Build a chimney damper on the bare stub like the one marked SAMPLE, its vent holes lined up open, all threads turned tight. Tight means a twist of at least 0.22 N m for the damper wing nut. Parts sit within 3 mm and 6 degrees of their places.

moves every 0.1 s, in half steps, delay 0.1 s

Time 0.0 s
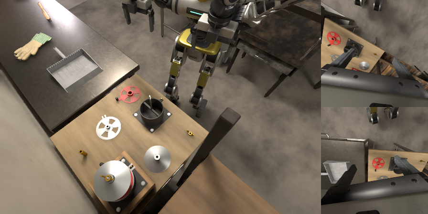C561 R476622425500600500589500454110e445581489 L543612369500600500589500455110e607572400

hold
B500500503
B500500513
B500500525
L503500500 B500500537
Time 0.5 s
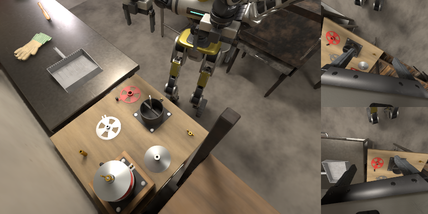C561 R478622422500600500591500458110e445581485 L547612369500600500591500458110e610572402

R501500498 B500500548
R501500498 L503500500 B500500558
B500500565
R503500500 B500500571
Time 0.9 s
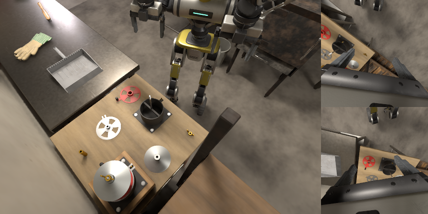C561 R490622409500600500596500474110e447581466 L568612369500600500597500474110e623572412

B500500574
B500500576
B500500575
B500500572
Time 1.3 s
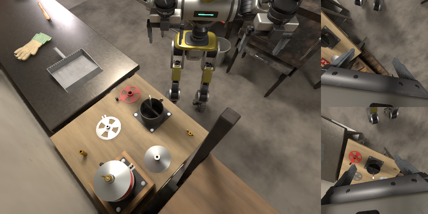C561 R509622396500600500600500497110e455581441 L594612374500600500600500497110e638572429

B500500566
B500500559
B500500551
B500500541
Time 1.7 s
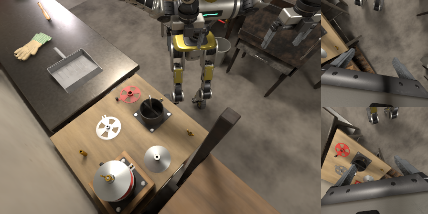C561 R527622389500600500599500515110e464581423 L614612383500600500599500515110e647572445

B500500529
R497500500 L498500499 B500500516
L497500498 B502500503
B510500489
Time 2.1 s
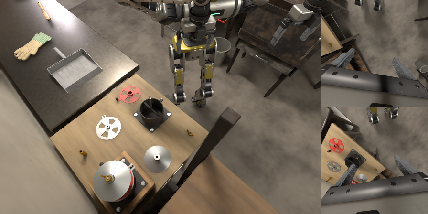C561 R532622387500600500598500521110e468581417 L619612386500600499598500521110e649572450

L498500499 B522499474
R499502494 L499502494 B535499459
R496502495 B545498447
L498502496 B553497438
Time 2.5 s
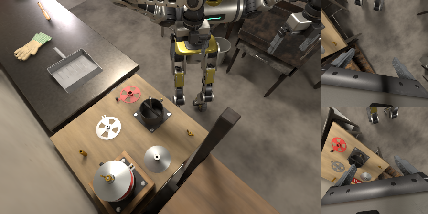C561 R523622377500600500600500509110e463581415 L610612366500600499600500509110e646572426

B559496432
B561496429
R498502499 B560496430
B556497434
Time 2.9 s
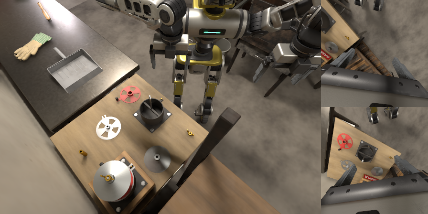C561 R503622360500600500599500488110e452581410 L586612331500600500599500488110e634572382

B550497441
B541498451
B530499464
R503498502 B518500479
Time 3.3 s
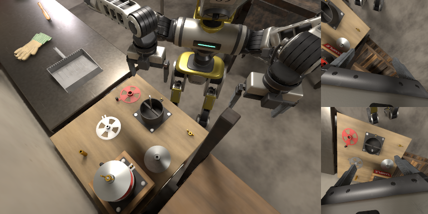C561 R487623351500600500596500473110e445581408 L564612309500600500596500473110e620572353

hold
L505498504
R502498501
hold
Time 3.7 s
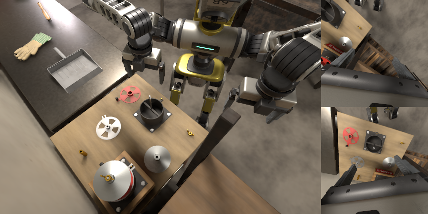C561 R486622351500600500596500472110e444581408 L563612309500600500596500472110e619572351

hold
hold
hold
R484516495500500500460
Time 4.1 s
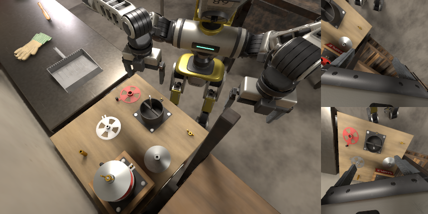C561 R486622351500600500596500472110e444581408 L563612308500600500596500472110e619572351

R463534489503502500460
R445552483508506496460
R434562481514510495473
R432566481516514495500e481534488
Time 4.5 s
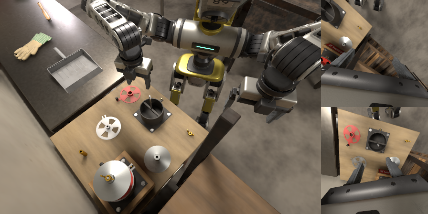C561 R475632347502600506595500468046e440588407 L563612308500600500596500472110e619572351

R432568481516514495500e485530486
R434568481516514495500
R436568482516514492500
R436570482516514492500
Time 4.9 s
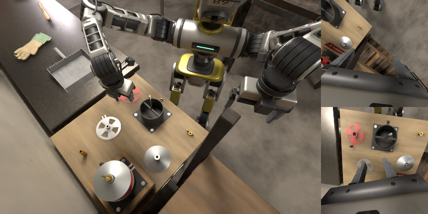C561 R461647343509598518591500458046e436595403 L563612308500600500596500472110e619572351

R436570482516514492500
R439570481516514492500
R440572483516514492500e505536461
R443574482514514491500e508540456
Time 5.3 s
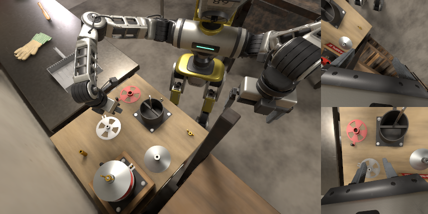C561 R447663339518594530585500448046e436604395 L563612308500600500596500472110e619572351

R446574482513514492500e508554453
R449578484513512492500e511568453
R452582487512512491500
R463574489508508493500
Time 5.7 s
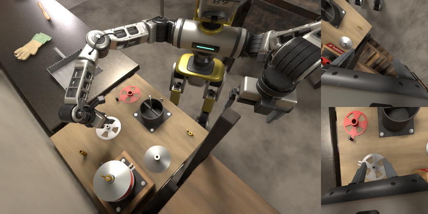C561 R436680336528589537580500440046e439618384 L563612308500600500596500472110e619572351

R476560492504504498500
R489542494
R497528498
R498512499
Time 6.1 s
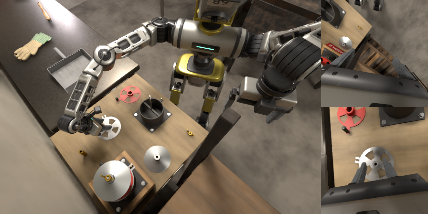C561 R432691335530588538579500438046e442626379 L563612308500600500596500472110e619572351

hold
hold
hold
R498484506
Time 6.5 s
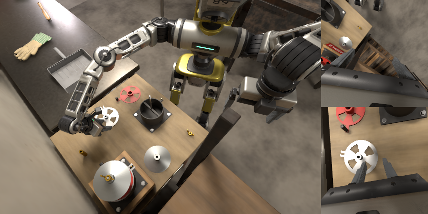C561 R432691335529588538579500438046e442626379 L563612308500600500596500472110e619572351

R495474514
R490486530500502500500
R486508542
R489528532
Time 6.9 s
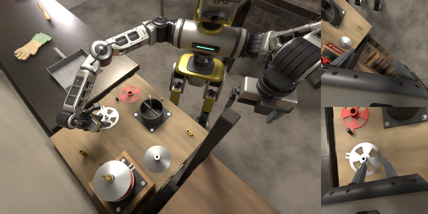C561 R430689341529588538578501438046e437623386 L563612308500600500596500472110e619572350

R496538512
R502538501
R501528498
R500518500
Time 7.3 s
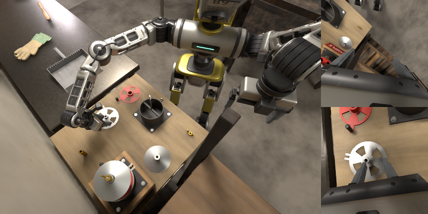C561 R430695342530588538578501438046e437626386 L563612308500600500596500472110e619572350

R500516500
R500518500
hold
hold
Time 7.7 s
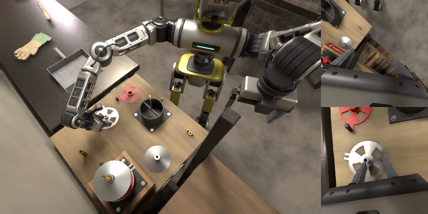C561 R430695342529588539578502438046e437626385 L563612309500600500596500472110e619572350

R500498500
R499478502497500498500
R496452512
R494442525
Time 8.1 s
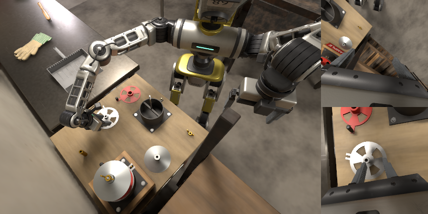C561 R429691343530588538578500438046e435624388 L563612308500600500596500472110e619572350

R490470530
R490506530
R494520518
R497518508
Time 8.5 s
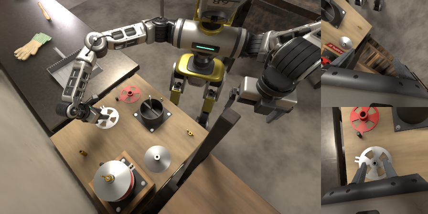C561 R428689349530588537578500438046e432622395 L563612308500600500596500472110e619572351

R499510502
R500504500
hold
hold
R501512498
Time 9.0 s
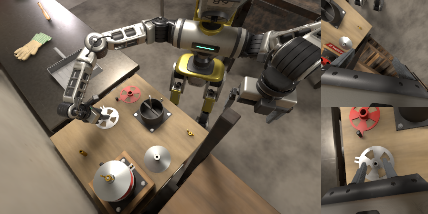C561 R427690349530588537578500438046e432622395 L563612308500600500596500472110e619572351

R501524498
R500530500
R500530500
R500522500
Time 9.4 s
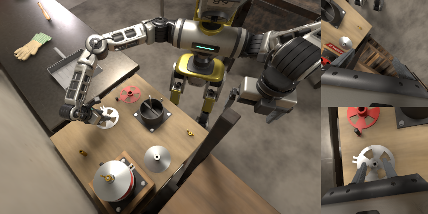C561 R428695349530588538578500438046e432625393 L563612308500600500596500472110e619572351

R500514500
hold
hold
hold
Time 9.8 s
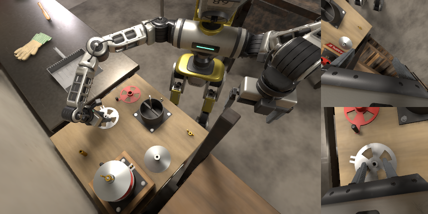C561 R428698349530588538578500438046e432626393 L563612308500600500596500472110e619572351

R500500500500500500460
R500500500500500500460
R500500500500500500469
hold
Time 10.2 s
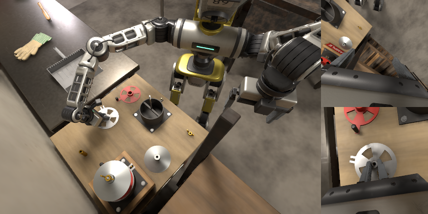C561 R428698349530588538578500438018e432626393 L563612308500600500596500472110e619572351

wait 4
R500476500
R503448500500504500500
R511420498500516500500
R522406501500528500500
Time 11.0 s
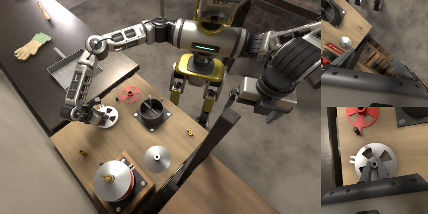C561 R428691349531588537576500435018e431622396 L563612308500600500596500472110e619572351

R533404502501538498500
R545410504501546498500
R556418502500550500500e486472555
R565424504500550500500e489474554
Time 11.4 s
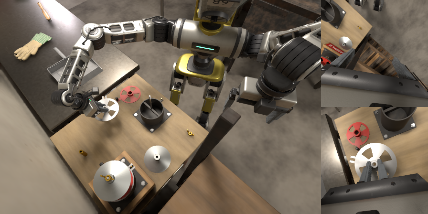C561 R436671349540588526553500415018e428615407 L563612308500600500596500472110e619572350

R572430504501550498500e492480554
R575438504501550498500e493488550
R579444505500548497500e494492548
R584448505500548497500
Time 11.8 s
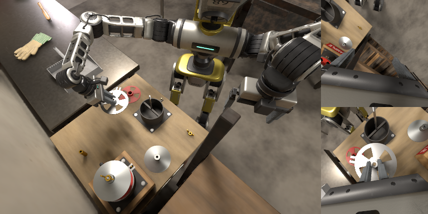C561 R452656350546588509518500402018e426612419 L563612308500600500596500472110e619572351

R586456505501550498500
R589462505500548500500
R592472504500546500500
R592482504501542498500
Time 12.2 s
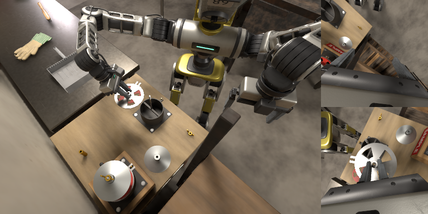C561 R471648352546588492482500402018e426611425 L563612308500600500596500472110e619572350

R579500505500530497500e504484501
R560514503498516499500
R534520501
R516520499501502498500
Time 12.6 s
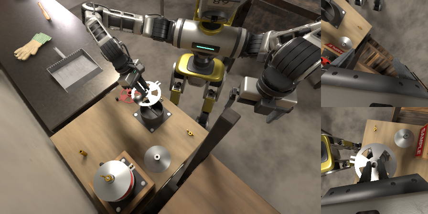C561 R487649353544588483464500407018e426608425 L563612308500600500596500472110e619572350

R503512500
hold
R500498500
hold
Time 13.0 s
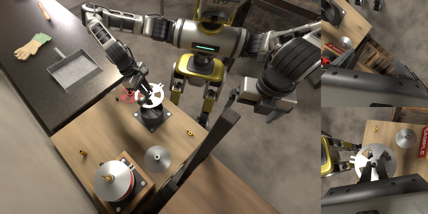C561 R487651353545588483463501407018e426609424 L563612308500600500596500472110e619572350

hold
R500502500
R502506501497500500500
R502508501
R499506502
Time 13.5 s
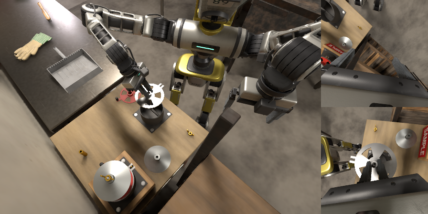C561 R488652353544588482463500407018e426609425 L563612308500600500596500472110e619572350

R498506499
R500506500
R500506500
R500506500
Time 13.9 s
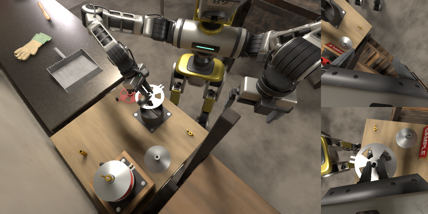C561 R488654353545588482463500407018e426610425 L563612308500600500596500472110e619572350

hold
R500500500
hold
hold
R500518500
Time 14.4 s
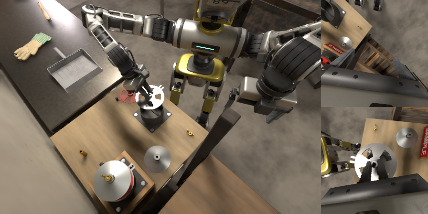C561 R488655353545588482463500407018e426610425 L563612308500600500596500472110e619572350

R500540500
R500560500
R500570500
R500570500
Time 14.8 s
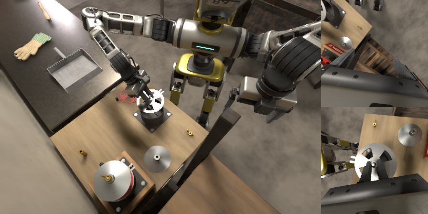C561 R488667353545588482463500407018e425614424 L563612308500600500596500472110e619572350

R500562500
R500548500
R498536499
R497522500
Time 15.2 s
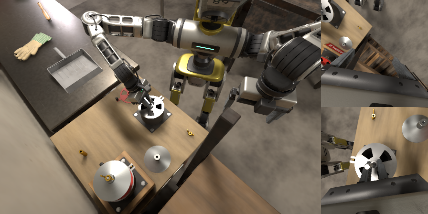C561 R488679353545588482463500407018e425617422 L563612308500600500596500472110e619572350

R500512500
R500506500
hold
hold
R500498500
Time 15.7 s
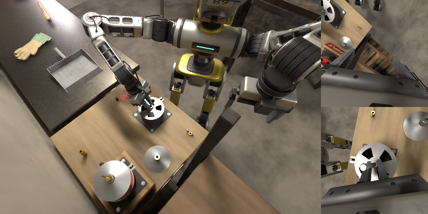C561 R488680353545588482463500407018e425618422 L563612308500600500596500472110e619572350

hold
hold
hold
R500500500500500500528
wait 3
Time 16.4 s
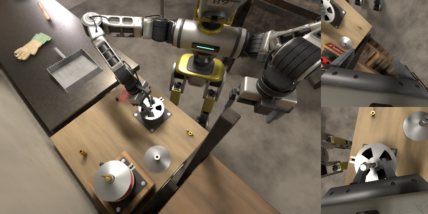C561 R488680353545588482463500407046e425618422 L563612308500600500596500472110e619572350

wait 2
R500476500
R496452505500496500500
R478448526500476500500
R455456546502456501500
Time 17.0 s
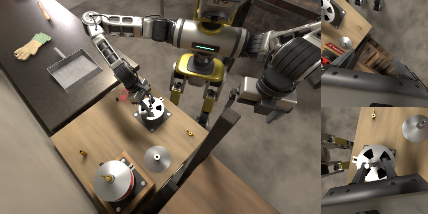C561 R487674354545588483466500406046e424618426 L563612308500600500596500472110e619572350

R445474556500442500500
R443494559500434500500
R441508561502432501500
R441516561502432501512
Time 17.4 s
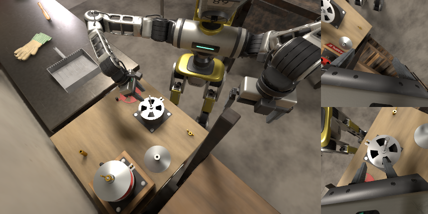C561 R475669366548588504510499400046e424621432 L563612308500600500596500472110e619572350

R443526559502432501500
R444534558502432501500
R448544556503432500500e500502503
R453552549503436500500
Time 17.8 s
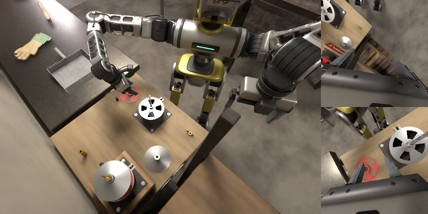C561 R462675379540588527557499418058e424623434 L563612308500600500596500472110e619572350

R462554537502450501500
R476554525502468501500
R488542513499484502500
R494528505
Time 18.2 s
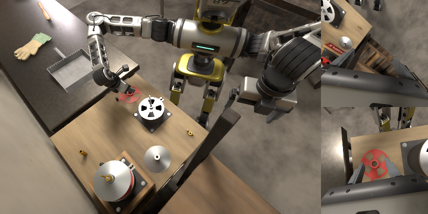C561 R455687386529587539580500440058e424625434 L563612308500600500596500472110e619572350

R499514502500500500500
hold
hold
R500514500
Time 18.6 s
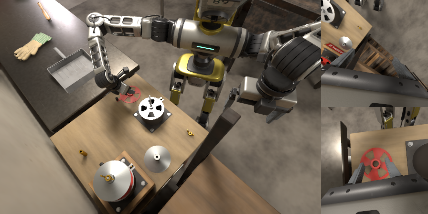C561 R455689386529588539581500441058e424625434 L563612308500600500596500472110e619572350

R500530500
R498536499
R500532497
R501524498
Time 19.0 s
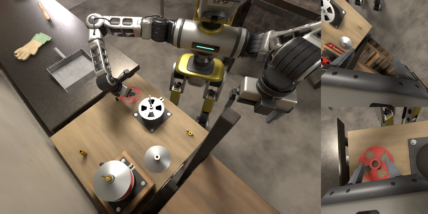C561 R455695386529587539581500441058e424626431 L563612308500600500596500472110e619572350

R500516500499502502500
hold
hold
hold
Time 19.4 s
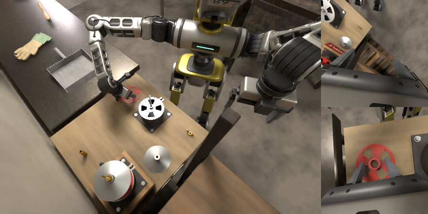C561 R455698386528588538580500440058e424626431 L563612308500600500596500472110e619572350

R500500500500500500460
R500500500500500500460
R500500500500500500460
R500500500500500500490
R500500500500500500490
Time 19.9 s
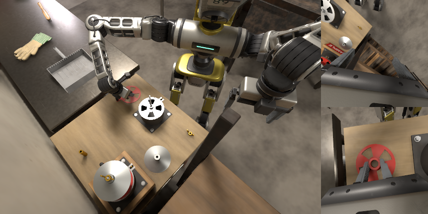C561 R455698386528588538580500440031e424626431 L563612308500600500596500472110e619572350

R500500500500500500490
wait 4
R500474500
R501446498500504500500
R506420495500520500500
R510404490500536500500
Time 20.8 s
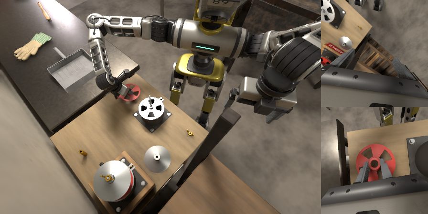C561 R456688386531588536576500435031e424626435 L563612308500600500596500472110e619572350

R515402484500548500500
R521406478501554498500
R529412472501556498500
R535416467500556500500
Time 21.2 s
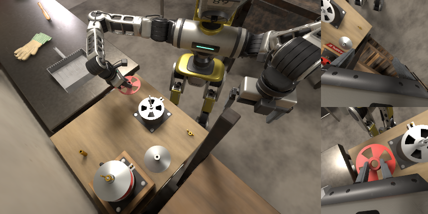C561 R460667381542588522545500411031e425625440 L563612308500600500596500472110e619572350

R543422457500558500500
R549428449501558498500
R554440445501558498500
R559450439500558500500
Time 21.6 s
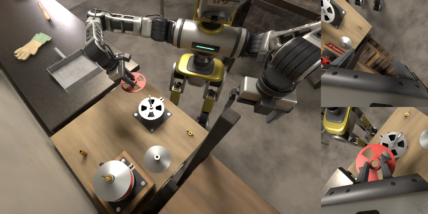C561 R470652370548588502503501400031e424622436 L563612308500600500596500472110e619572350

R562462434500556500500
R563476433498552499500e503462460
R556498442498538499500
R544516455500522500500
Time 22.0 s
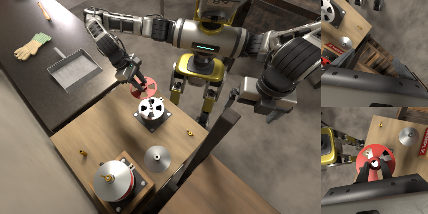C561 R484647357545588484467500406031e425614427 L563612308500600500596500472110e619572350

R524524471500510500500
R510522487
R501512498
R500504500
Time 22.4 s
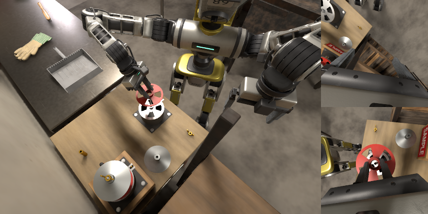C561 R487651353544588482463500407031e425613424 L563612308500600500596500472110e619572351

hold
hold
R497508500
R498520499
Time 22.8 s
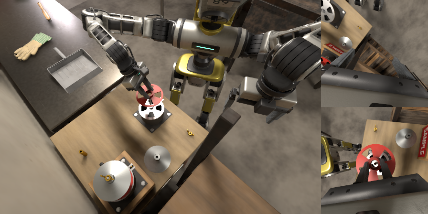C561 R487652353544588482463500407031e425613423 L563612308500600500596500472110e619572350

R498540499498502499500
R500556500
R500566500500500500500
R500566500
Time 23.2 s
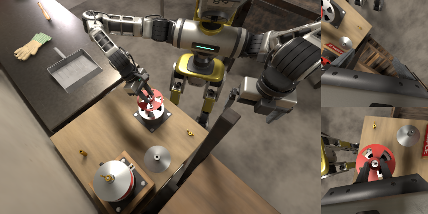C561 R487663353545588482462500407031e425617424 L563612308500600500596500472110e619572350

R499556502
R499540502e499504502
R500524500
R500514500
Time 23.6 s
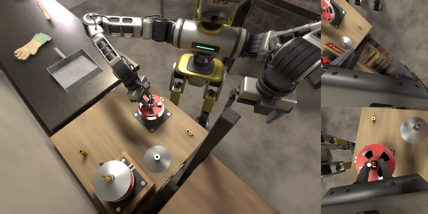C561 R487673353545588482462500407031e424619424 L563612308500600500596500472110e619572350

hold
hold
R500498500
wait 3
R502500501
R502504501498500499500
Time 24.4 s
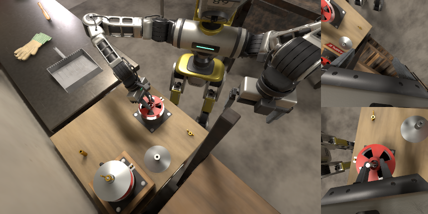C561 R487674353544588482462500407031e424619424 L563612308500600500596500472110e619572351

R502508501
R500508500
R500508500
R500508500
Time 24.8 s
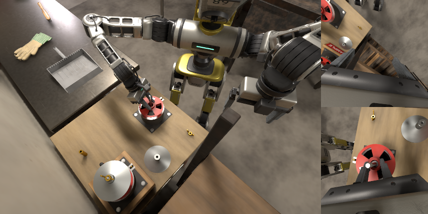C561 R488676353545587481462500407031e424620424 L563612308500600500596500472110e619572351

R500508500
R500508500
R500506500
R499506502
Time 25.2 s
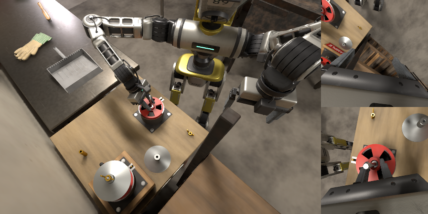C561 R488678353545587481462500407031e424621423 L563612308500600500596500472110e619572351

R499508502
hold
hold
R500500500500500500527
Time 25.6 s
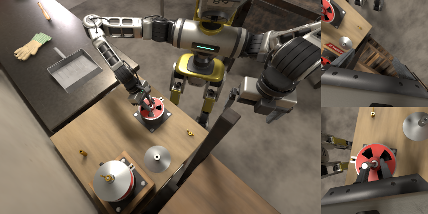C561 R487679353545587481462500407031e424621423 L563612308500600500596500472110e619572350

hold
hold
hold
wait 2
R500476500
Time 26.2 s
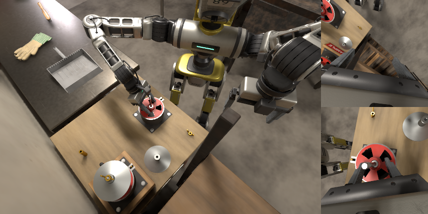C561 R487679353545587481462500407058e424621423 L563612308500600500596500472110e619572350

R500446500
R501418498500506500500
R500400497502514501500
R490398493503526502500e504466508
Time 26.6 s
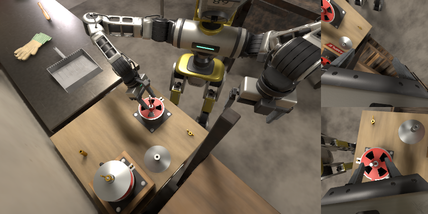C561 R487663353543588479458500409058e424617425 L563612308500600500596500472110e619572350

R475408484502534504500
R448434466502538504500
R424462448503540502500
R411484438503540502500
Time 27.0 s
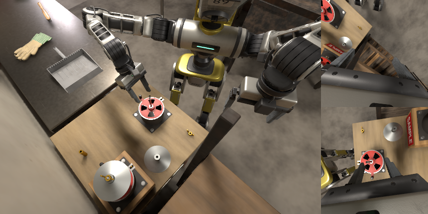C561 R477648346534589470434500425058e425613425 L563612308500600500596500472110e619572350

R407494437503540502500
R407502437503542502500
R407510437504542505486e505486476
R409516439504542505500e507484470
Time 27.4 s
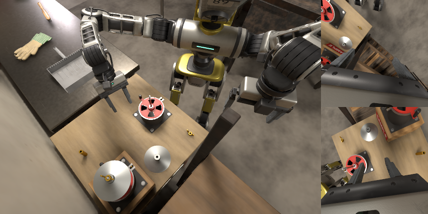C561 R457648332522591464414501449058e426611420 L563612308500600500596500472110e619572351

R409518439503542502500e508488463
R409526439503540502500
R410530440503540502500
R412536441503542502500
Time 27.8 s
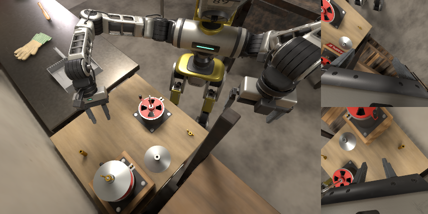C561 R437652319510592462403501477044e428609411 L563612308500600500596500472110e619572350

R415542443503542502500
R419552444503540502500
R423560447504540501500
R431572453504536501500
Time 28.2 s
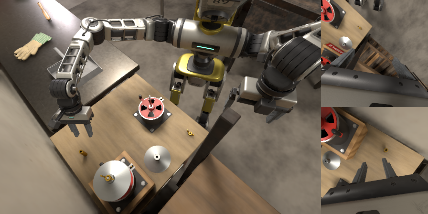C561 R419663307498593464400501509044e432611397 L563612308500600500596500472110e619572351

R442582461503530502500
R458580473500520503500
R476568485499510502500
R490550493
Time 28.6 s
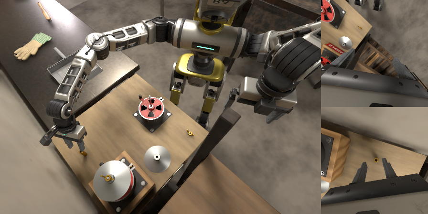C561 R410679300492594466403500524044e436619387 L563612308500600500596500472110e619572350

R497532498
R498514499
hold
hold
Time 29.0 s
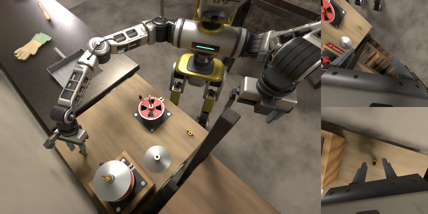C561 R409683300492594466403500525044e437621387 L563612308500600500596500472110e619572350

R501518498502500501500
R501534498
R501542498
R500538500
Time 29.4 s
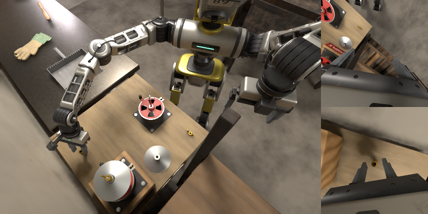C561 R410689300491594467403499525044e437624385 L563612308500600500596500472110e619572350

R500528500500498500500
R500518500
R501508498
hold
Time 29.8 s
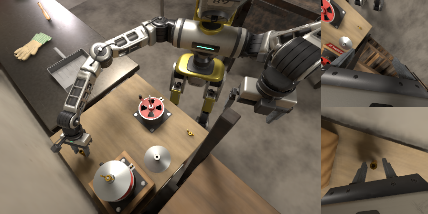C561 R410693300491594467403499524044e438627385 L563612308500600500596500472110e619572350

hold
hold
R500500500500500500460
R500500500500500500460
R500500500500500500460
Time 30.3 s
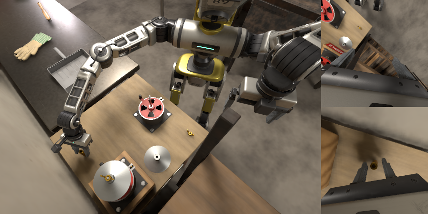C561 R410693300491594467403500524017e438627385 L563612308500600500596500472110e619572350

R499500502500500500483
hold
R500500500
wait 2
R503476502e498478506
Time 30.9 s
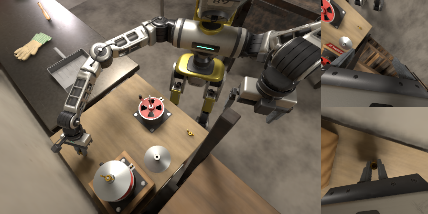C561 R410693300491594467403499524017e438627385 L563612308500600500596500472110e619572350

R511448506500496500500
R532428521500482500500
R552426537501466498500
R560432543501450498500
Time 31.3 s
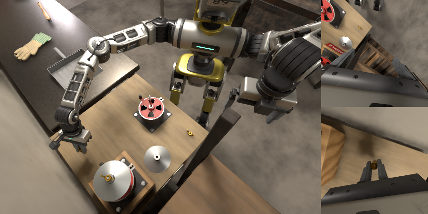C561 R414682303494594466401499515017e434618393 L563612308500600500596500472110e619572350

R565440544501440498500
R568446546501438498500
R571448546500436500500
R569452547500436500500
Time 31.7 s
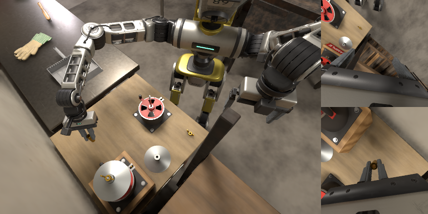C561 R429669313509594467404499471017e429614404 L563612308500600500596500472110e619572350

R569454547501436498500
R571456549501436498500
R574458548501436498500e499484514
R575460549501436498500
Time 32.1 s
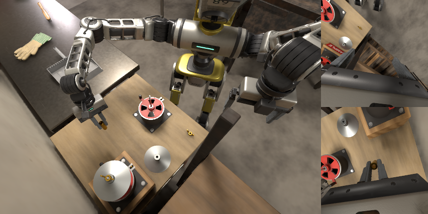C561 R444659323523594475428499430017e428612409 L563612308500600500596500472110e619572350

R574460551501434498500
R573462550501436498500
R574464551500436500500
R576466552500436500500
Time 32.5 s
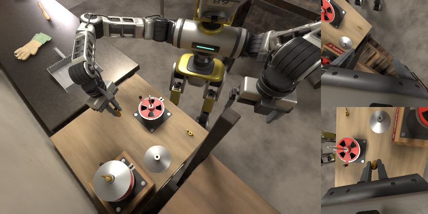C561 R460651334532594489468500405017e428610410 L563612308500600500596500472110e619572350

R576470552501438498500
R579474552501440498500e510480487
R580478553501446498500
R571488549501462498500
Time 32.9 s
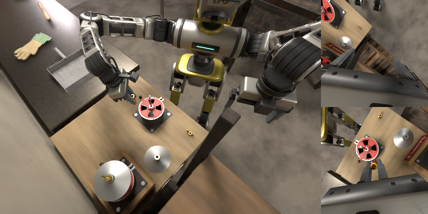C561 R477645346533594505514500401017e430606408 L563612308500600500596500472110e619572350

R555502539501480498500
R535512524
R517516510500498500500
R505512504
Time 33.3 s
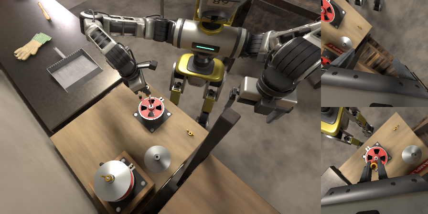C561 R487645353533594509528500404017e430607407 L563612308500600500596500472110e619572350

hold
hold
hold
R501500498
R501504498
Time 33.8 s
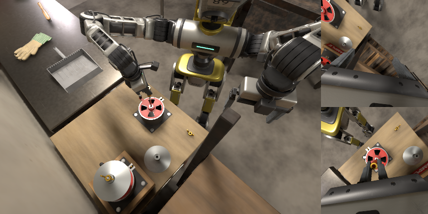C561 R487647353533594510528500404017e430607407 L563612308500600500596500472110e619572351

R501508498
R500508500
R500508500
R500508500
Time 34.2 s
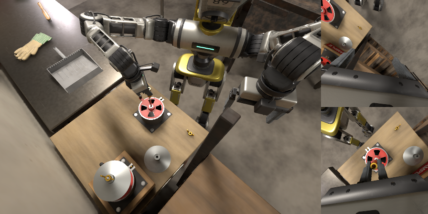C561 R488648353533594509528500404017e430607407 L563612308500600500596500472110e619572351

R500508500
R500508500
R500506500
hold
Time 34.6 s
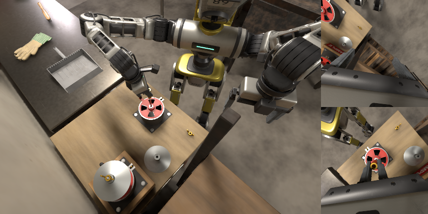C561 R488650353533594510528500404017e430608407 L563612308500600500596500472110e619572351

hold
R500500500
hold
R500508500
R500524500
R500540500
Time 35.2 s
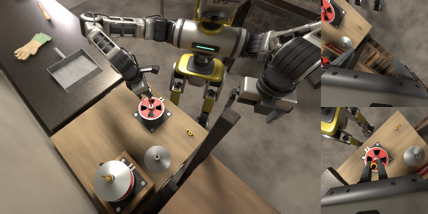C561 R488652353533594509528500404017e429609407 L563612308500600500596500472110e619572351

R500552500
R500556500e495514504
R500554500
R500544500
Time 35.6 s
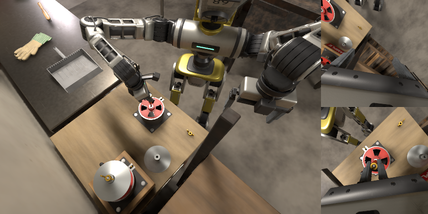C561 R488663353533594510528500404017e428613407 L563612308500600500596500472110e619572351

R500534500
R500524500
R500516500
R500508500
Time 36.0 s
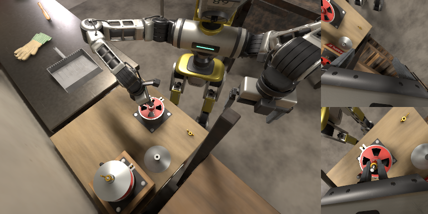C561 R488670353533594510528500404017e428615407 L563612308500600500596500472110e619572351

hold
hold
R500500500
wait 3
R500500500500500500527
hold
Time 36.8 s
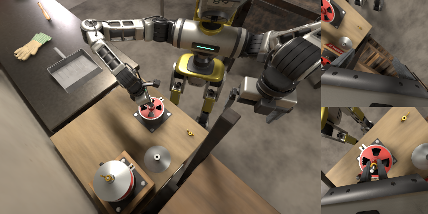C561 R488670353533594509528500404029e428615407 L563612308500600500596500472110e619572350

hold
hold
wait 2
R500476500
R498450499
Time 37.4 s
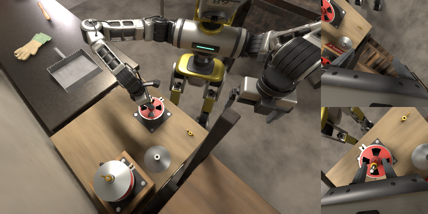C561 R488668353533594510528500404044e428614407 L563612308500600500596500472110e619572350

R502424491499496502500
R503410480498490506500
R505422454497484510500e532452451
R510446427496482512500
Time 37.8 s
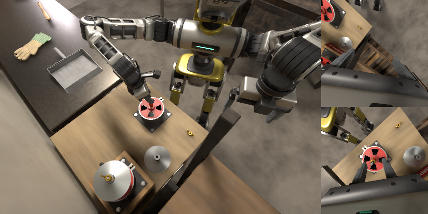C561 R488651348528595510535500406044e432607402 L563612308500600500596500472110e619572351

R513478410496480512500
R512504404495480514500
R511526403493480512500
R509538404492480511510
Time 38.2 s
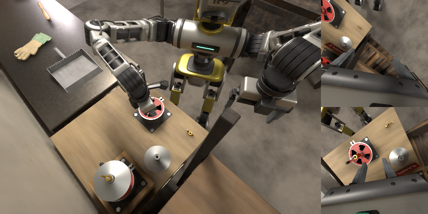C561 R491650328518598510548500412044e444604384 L563612308500600500596500472110e619572351

R509548409490480513500e558510433
R509558414490478513500
R509566419490478513500
R507574425490480513500
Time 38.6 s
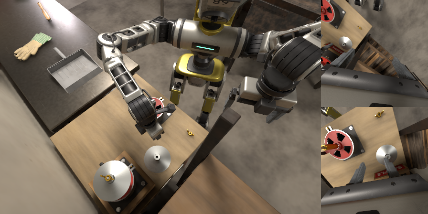C561 R493662309507600507562501421054e457608370 L563612308500600500596500472110e619572351

R507584435490480510500
R505588446490482510500
R503582462492488507500
R501568478495494504500
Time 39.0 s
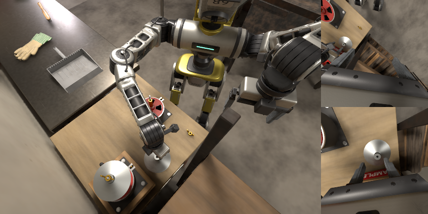C561 R495679297500600502571501430054e465617362 L563612308500600500596500472110e619572351

R498550489
R498532496
hold
R500504500
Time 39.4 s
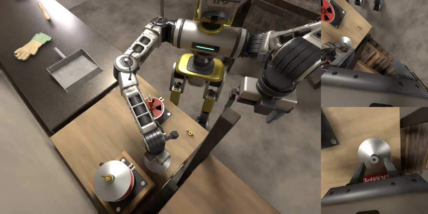C561 R495687296500600500572501430054e466621361 L563612308500600500596500472110e619572351

hold
hold
R502512501500498500500
R500524503
R499528502
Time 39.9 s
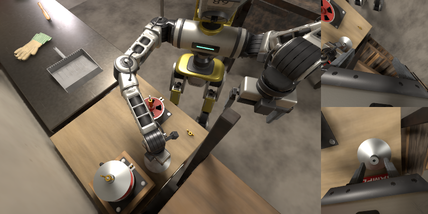C561 R495689296500600500572501431054e466622361 L563612308500600500596500472110e619572351

R498526499498500499500
R500520500
R500512500
R500506500
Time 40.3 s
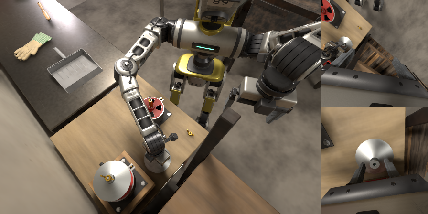C561 R495694296500600500572500431054e466625361 L563612308500600500596500472110e619572351

hold
hold
hold
R500500500500500500460
R500500500500500500460
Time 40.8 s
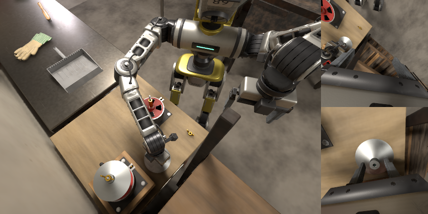C561 R495694296500600500572500431048e466625361 L563612308500600500596500472110e619572351

R500500500500500500460
R500500500500500500490
R500500500500500500490
R500500500500500500490
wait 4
R500476500
R502448501500502500500
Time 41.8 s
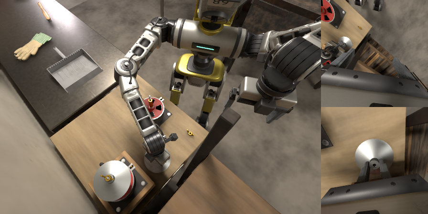C561 R495694296500600500572500431027e466624361 L563612308500600500596500472110e619572351

R500420507500512500500e493450510
R498406519502524501500
R494402531500534500500
R494408541500538500500
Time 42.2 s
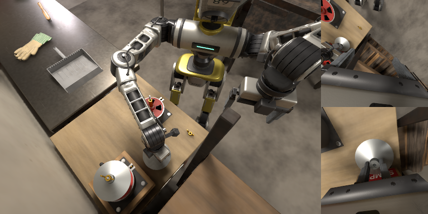C561 R495676299500600500563500422027e462612365 L563612308500600500596500472110e619572350

R493416552500540500500
R493422562501542498500
R490430570503542500500
R489436577503542500500
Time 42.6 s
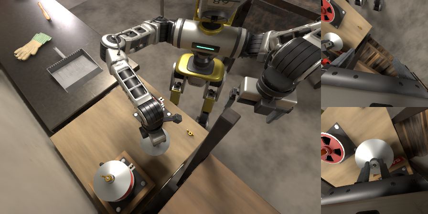C561 R493658311500600499536499407027e454602374 L563612308500600500596500472110e619572350

R490444583500542500500e461458561
R488452589500542500500e461464565
R487462593503542500500e459474567
R487470593503540500500e461482568
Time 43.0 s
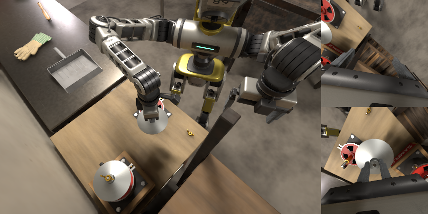C561 R490646330500600499505499400027e445594389 L563612308500600500596500472110e619572350

R487484598501538498500e460492573
R488500596501534498500e461502571
R491522571503522500500
R494538541502510501500
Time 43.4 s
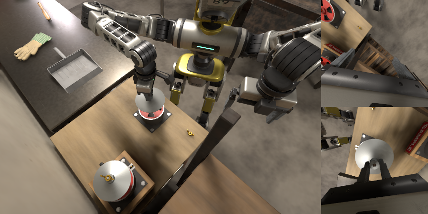C561 R487644350500600499478499402027e437594403 L563612308500600500596500472110e619572350

R497538518
R501526506
R502514501
hold
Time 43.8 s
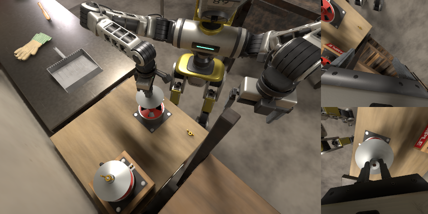C561 R487651354499600500476500403027e435597403 L563612308500600500596500472110e619572350

hold
hold
R498502499
R497504498
R497508498500500497500
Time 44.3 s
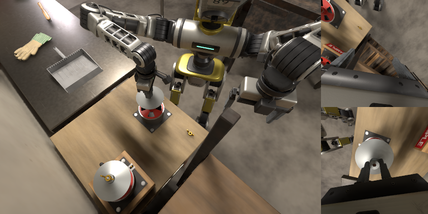C561 R487652353499600500476500403027e435597403 L563612308500600500596500472110e619572350

R498510499
R500510500500500500500
R500512500
R500512500
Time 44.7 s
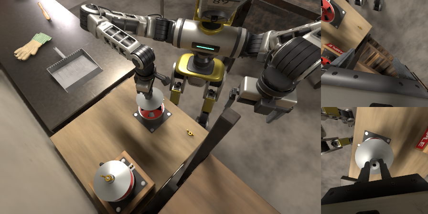C561 R487654353500600500476500403027e435598403 L563612308500600500596500472110e619572350

R500510500
R500508500
R500510500
R500510500
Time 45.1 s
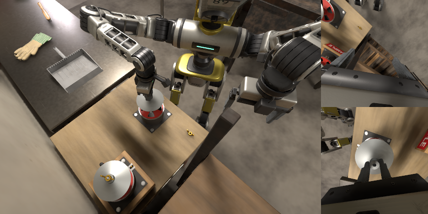C561 R487656353500600500476500403027e434599403 L563612308500600500596500472110e619572350

R500510500
R500510500
R500510500
R500510500
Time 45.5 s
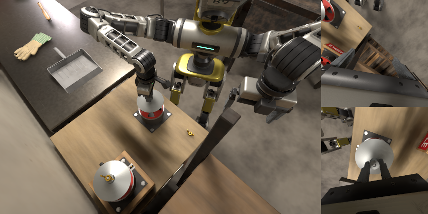C561 R487659353500600500476500403027e434600403 L563612308500600500596500472110e619572350

R500510500
R500510500
R500510500
R500508500
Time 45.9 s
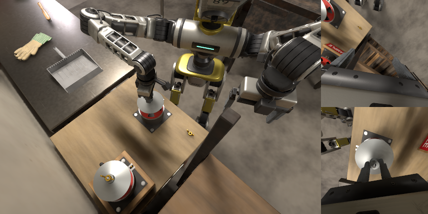C561 R487661353500600500476500403027e434601402 L563612308500600500596500472110e619572350

R500504500
hold
hold
R500500500
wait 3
R500500500500500500527
hold
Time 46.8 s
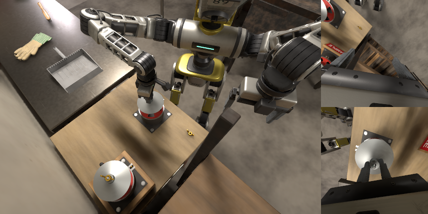C561 R487661353500600500476500403027e434601402 L563612308500600500596500472110e619572350

hold
hold
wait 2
R500478500
R505458496
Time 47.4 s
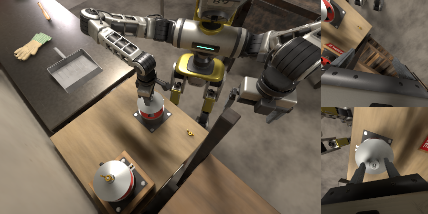C561 R487661353500600500476500403054e434601403 L563612308500600500596500472110e619572350

R532464481500506500500
R562480464500512500500
R577506455500518500500e554472428
R578524456500522500500e559478429
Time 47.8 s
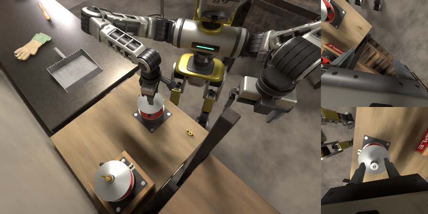C561 R496654348500600500470500405054e442595392 L563612308500600500596500472110e619572350

R574538458500522500500
R573544460500522500490
R571550459500524500500
R569552459498524499500
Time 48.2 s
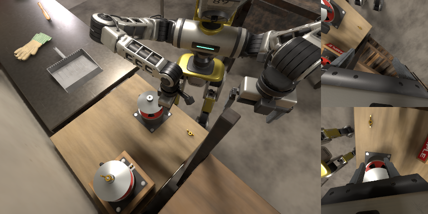C561 R512663339500600501454500411044e456595377 L563612308500600500596500472110e619572350

R566556462498522499500
R562562464498522499500
R558568466500522500500
R553572470499520502500e561530459
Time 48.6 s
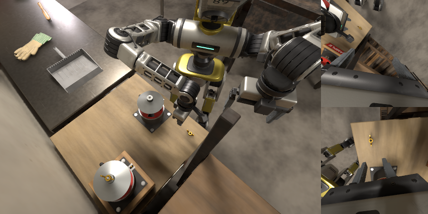C561 R527676331500600501440500420044e469601365 L563612308500600500596500472110e619572351

R538568479497516500500e547526471
R524556485498508499500
R510540490
R504528498
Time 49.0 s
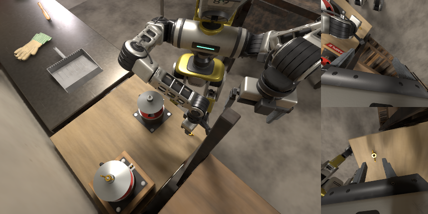C561 R534689327500600501433500426044e477607360 L563612308500600500596500472110e619572350

R500514500
hold
hold
R501512498
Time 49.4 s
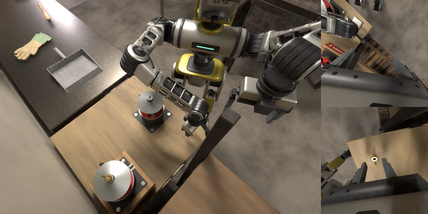C561 R534692327500600500433500426044e477608360 L563612308500600500596500472110e619572350

R501526498
R501532498
R500530500
R500522500
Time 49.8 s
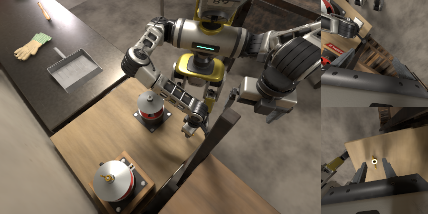C561 R535697326500600500433500426044e478611358 L563612308500600500596500472110e619572350

R500514500
hold
hold
hold
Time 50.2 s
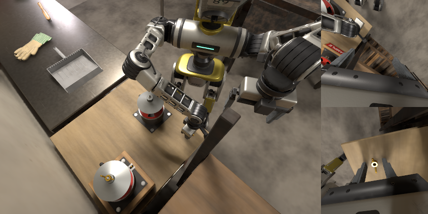C561 R535700326500600500433500426044e479612358 L563612308500600500596500472110e619572350

R500500500500500500460
R500500500500500500460
R500500500500500500474
hold
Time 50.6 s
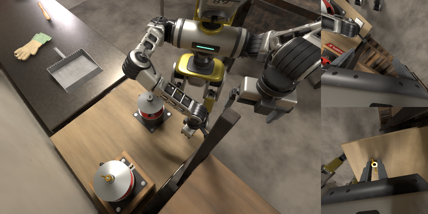C561 R535700326500600500433500426017e479612358 L563612308500600500596500472110e619572350

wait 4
R498478499
R496452502
R482430511
R464418521
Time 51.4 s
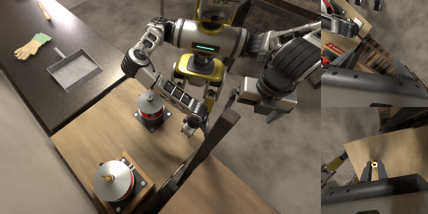C561 R534693327500600500433500426017e475607360 L563612308500600500596500472110e619572350

R452418527
R446424532
R442428534
R438430536e444460558
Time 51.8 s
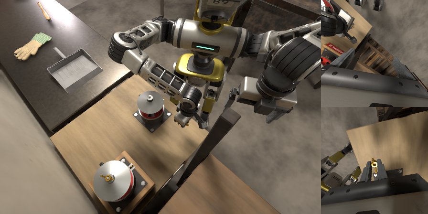C561 R523675333500600500433500426017e463597370 L563612308500600500596500472110e619572350

R435434539
R433438539
R430440540
R430444540
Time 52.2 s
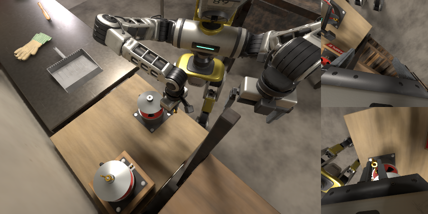C561 R509661341500600500433500426017e450592385 L563612308500600500596500472110e619572350

R427450543
R425458543e451502575
R434476538e461506565
R448496529
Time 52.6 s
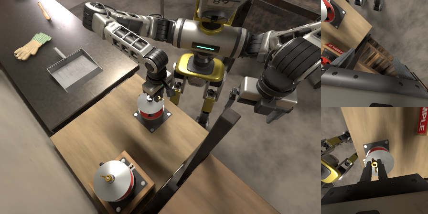C561 R493650350500600500433500426017e439592401 L563612308500600500596500472110e619572350

R468510516
R485516506
R496512502
hold
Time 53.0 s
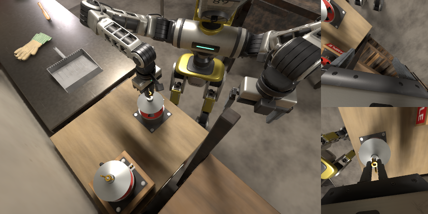C561 R487652353500600500433500426017e436595404 L563612308500600500596500472110e619572350

R500500500
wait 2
R500504500
R501508498498500499500
R501508498
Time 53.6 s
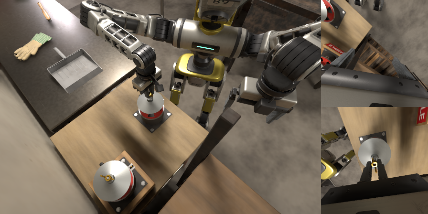C561 R487654353500600500433500426017e436595404 L563612308500600500596500472110e619572350

R500508500
R500510500
R500510500
R500508500
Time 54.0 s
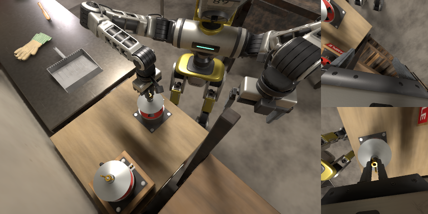C561 R487656353500600500433500426017e435596404 L563612308500600500596500472110e619572350

R500508500
hold
R500504500
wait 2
R500504500500546500500
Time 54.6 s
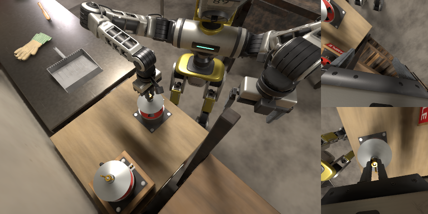C561 R487656353500600500433500426017e435597404 L563612308500600500596500472110e619572350

R500504500500594500500e508484503
R500504500500610500500
R500504500500610500500
R500504500500612500500e512476504
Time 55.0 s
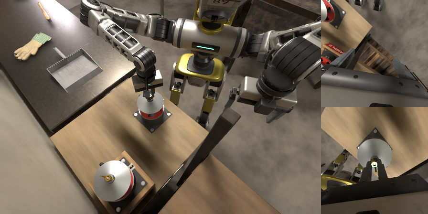C561 R487656353500600499400500492017e437593405 L563612308500600500596500472110e619572350

R500504500500612500500
R500504500500612500500
R500504500500612500500e515478504
R500504500500612500500e509488502
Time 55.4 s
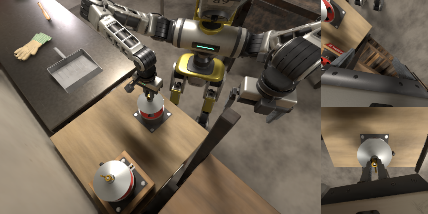C561 R487656353499600500427500569017e439588406 L563612308500600500596500472110e620572350

R500504500501604498539
R500504500501566498500
hold
hold
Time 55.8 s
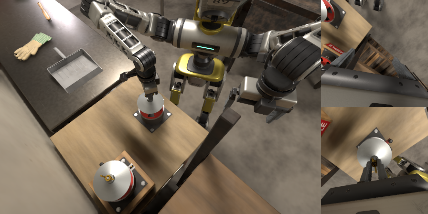C561 R487656353500600500469500595017e440587406 L563612308500600500596500472110e619572350

R500504500500502500500
hold
hold
hold
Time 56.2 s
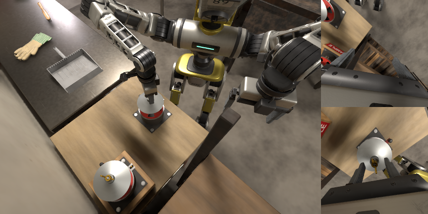C561 R487657353500600500470500595056e440587406 L563612308500600500596500472110e619572350

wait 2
R490494510
R477490520500498500500e476524525
R464492521500490500500e467538530
R457498517500480500500e469540532
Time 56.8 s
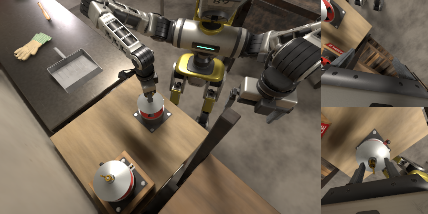C561 R484655356500600500468500595056e436592411 L563612308500600500596500472110e619572350

R466500522502476501500e478526533
R482500531502476501500
R501500536502476501500
R518500536500474500500
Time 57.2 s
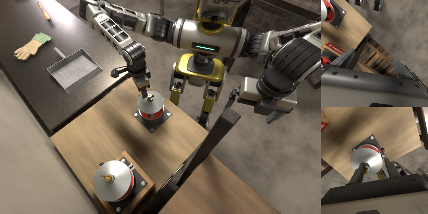C561 R478655361500600500452500588056e432596417 L563612308500600500596500472110e619572350

R532500521500474500500
R540500507500476500500
R536500489500476500500
R523500472500476500500
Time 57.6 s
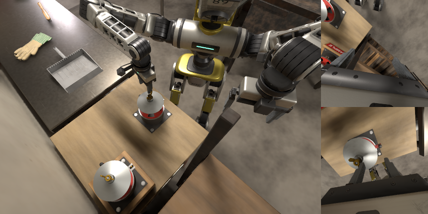C561 R484655365499600500436500577055e433594414 L563612308500600500596500472110e619572350

R509500459501474498500
R493500452500476500500
R475500454500476500500
R462500461498476499500
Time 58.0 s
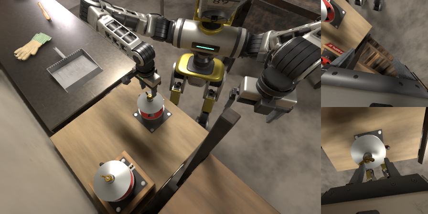C561 R485655356499600501423499564055e435594407 L563612308500600500596500472110e619572351

R454500478498476499500
R456500499500476500500
R467500518499476502500e486512532
R479500532499476502500
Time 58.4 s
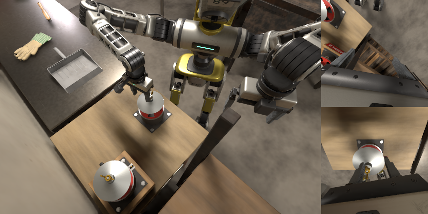C561 R476655353500600500412500548056e432598412 L563612308500600500596500472110e619572350

R497500538500476500500
R514500538500476500500
R527502528502476501500
R536500512502476501500
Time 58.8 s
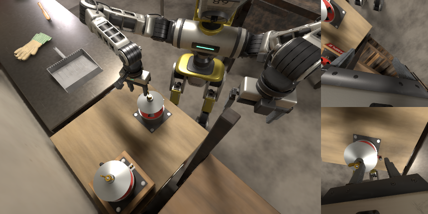C561 R476655360500600499405500531055e430600416 L563612308500600500596500472110e619572350

R538500489500476500500
R533502472501476498500
R520502457501474498500
R505500446500476500500
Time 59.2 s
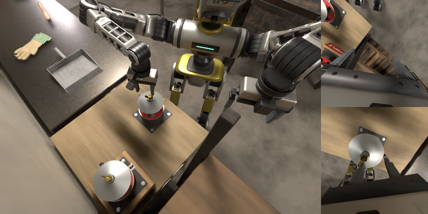C561 R483655357499600500401499513055e434597408 L563612308500600500596500472110e619572351

R488500446498476499500e510496473
R474500455498476499500
R465500476498476499500
R464500495498476499500
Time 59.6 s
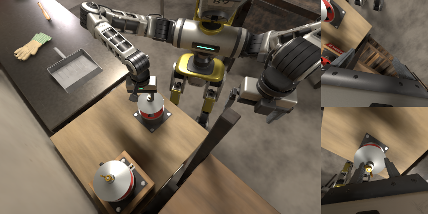C561 R480655347500600500400500494056e435598404 L563612308500600500596500472110e619572350

R465500513499478502500
R473500530499478502500
R491500538500476500500
R508500539500474500500
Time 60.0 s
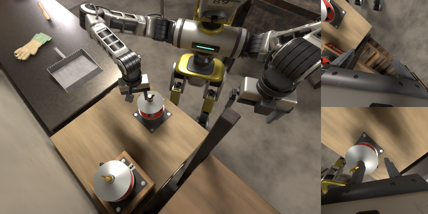C561 R474655351500600499403500477056e431601410 L563612308500600500596500472110e619572350

R524502528500474500500
R536502512502476501500
R543502493502476501500
R544500475501476498500
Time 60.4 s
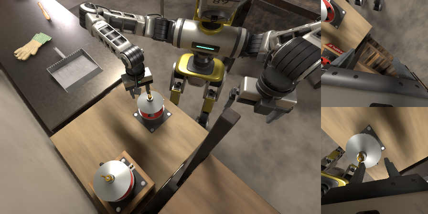C561 R479656355499600499409499459055e432600408 L563612308500600500596500472110e619572350

R535500461501476498500e525482454
R522500451500476500500e524486455
R503500450498476499500e515498466
R486500459498476499500e506506482
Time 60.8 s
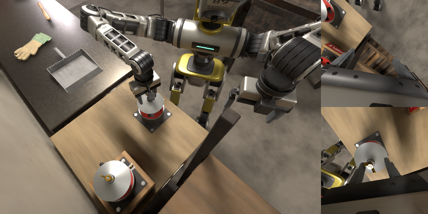C561 R485656347499600500418500442056e437598399 L563612308500600500596500472110e619572350

R471500476498476499500e496510499
R462500491497476500500
R463500509499476502500
R471502526500476500500
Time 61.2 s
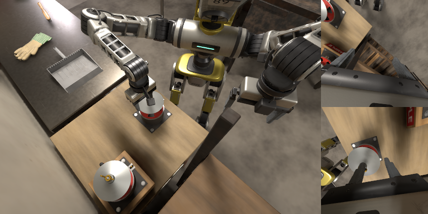C561 R479656343500600500430500428056e435600401 L563612308500600500596500472110e620572350

R483502535500476500500
R501500538500476500500
R524500531500476500500
R540500520502476501500
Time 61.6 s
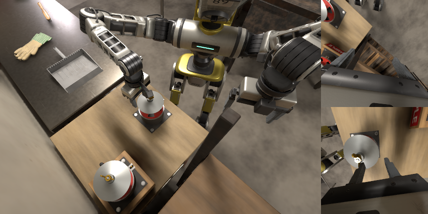C561 R477656349500600499444499417055e432602406 L563612308500600500596500472110e619572350

R550500503502474501500
R552500484501474498500
R544500471501476498500e528482456
R531500468500478500500e523490462
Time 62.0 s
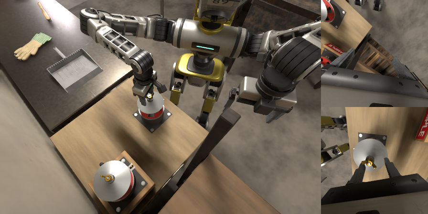C561 R487656349500600500461500408056e437599398 L563612308500600500596500472110e619572350

R507502498e502500497
R488506533498496499500
R483506542
R488506529
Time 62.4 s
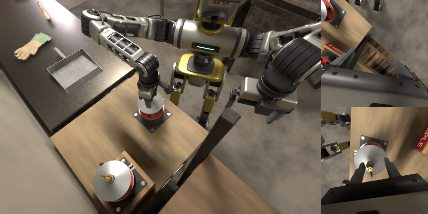C561 R488657351500600499469499405056e435600401 L563612308500600500596500472110e619572350

R496504512
hold
hold
R497500500500536500460
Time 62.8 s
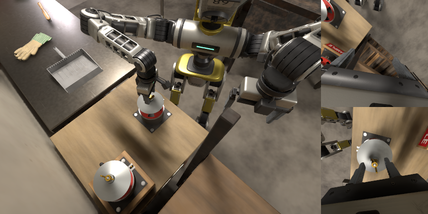C561 R487657353500600499469499405056e434601402 L563612308500600500596500472110e619572350

R498500499500570500460
R500500500500582500460e506484502
R500500500500582500478
R500500500500584500500
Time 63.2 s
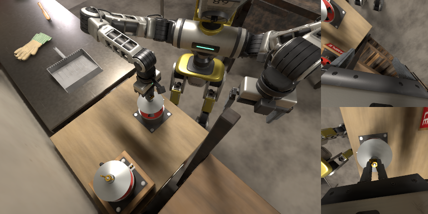C561 R487657353500600499428499431016e435599403 L563612308500600500596500472110e619572350

R500500500500584500500
R500500500500584500500e508484503
R500500500500582500500
R500500500500576500500
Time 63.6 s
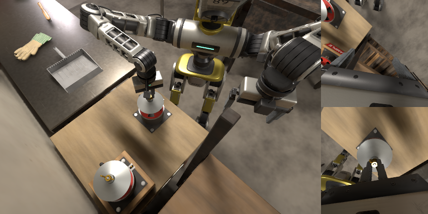C561 R487657353499600499401499486016e436596404 L563612308500600500596500472110e619572350

R500500500500568500500
R500500500500556500500e506486502
R500500500500546500500
R500500500500530500500
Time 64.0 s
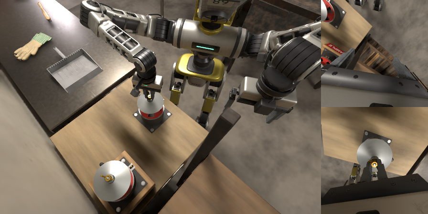C561 R487657353499600500405500530016e437594404 L563612308500600500596500472110e619572350

R500500500500516500500
R500500500500512500500
R500500500500512500500
R500500500500512500500
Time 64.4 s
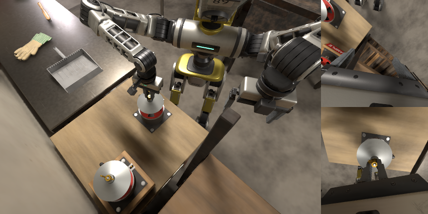C561 R487657353499600500408500540016e437593404 L563612308500600500596500472110e619572350

R500500500500510500500
hold
hold
R500500500500506500540
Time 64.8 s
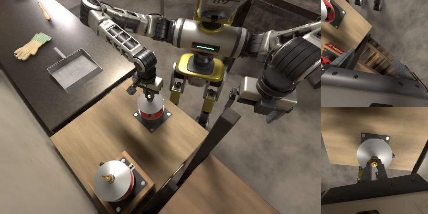C561 R487657353499600500409500542016e437593404 L563612308500600500596500472110e619572350

R500500500500506500540
R500500500500504500531
hold
R500488500
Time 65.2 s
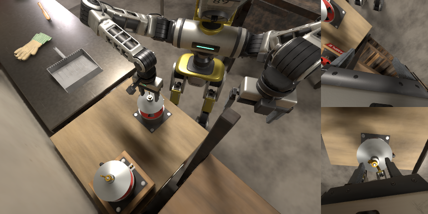C561 R487657353499600500410500544059e437593404 L563612308500600500596500472110e619572350

R500470500
R501450508
R499436524
R499434544
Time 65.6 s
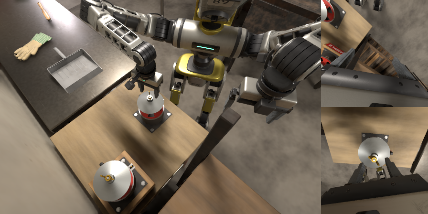C561 R487647356500600499411500545059e437591408 L563612308500600500596500472110e619572350

R499444562e493490552
R499454572e489496557
R499462577e487504558
R499470572
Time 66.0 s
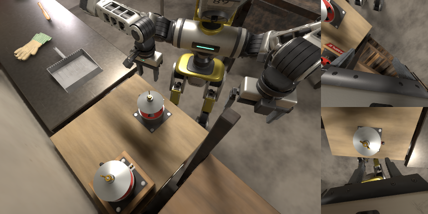C561 R487636370499600499410500545059e434590420 L563612308500600500596500472110e619572350

R497478560
R499484544
R500490530
R501494516
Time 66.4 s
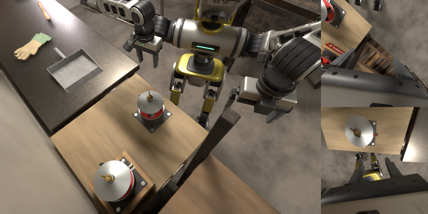C561 R486633381499600499410500545059e433593427 L563612308500600500596500472110e619572350

hold
R500500500
hold
hold
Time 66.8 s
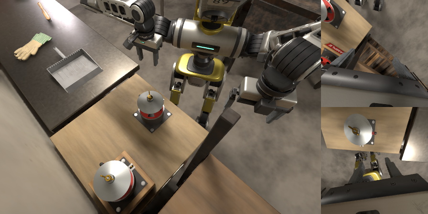C561 R486632381499600500410500545059e433593427 L563612308500600500596500472110e619572350

hold
hold
hold
hold
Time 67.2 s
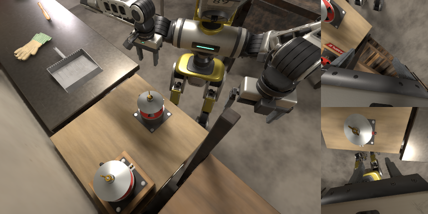C561 R486632381499600500410500545059e433593427 L563612308500600500596500472110e619572350

done
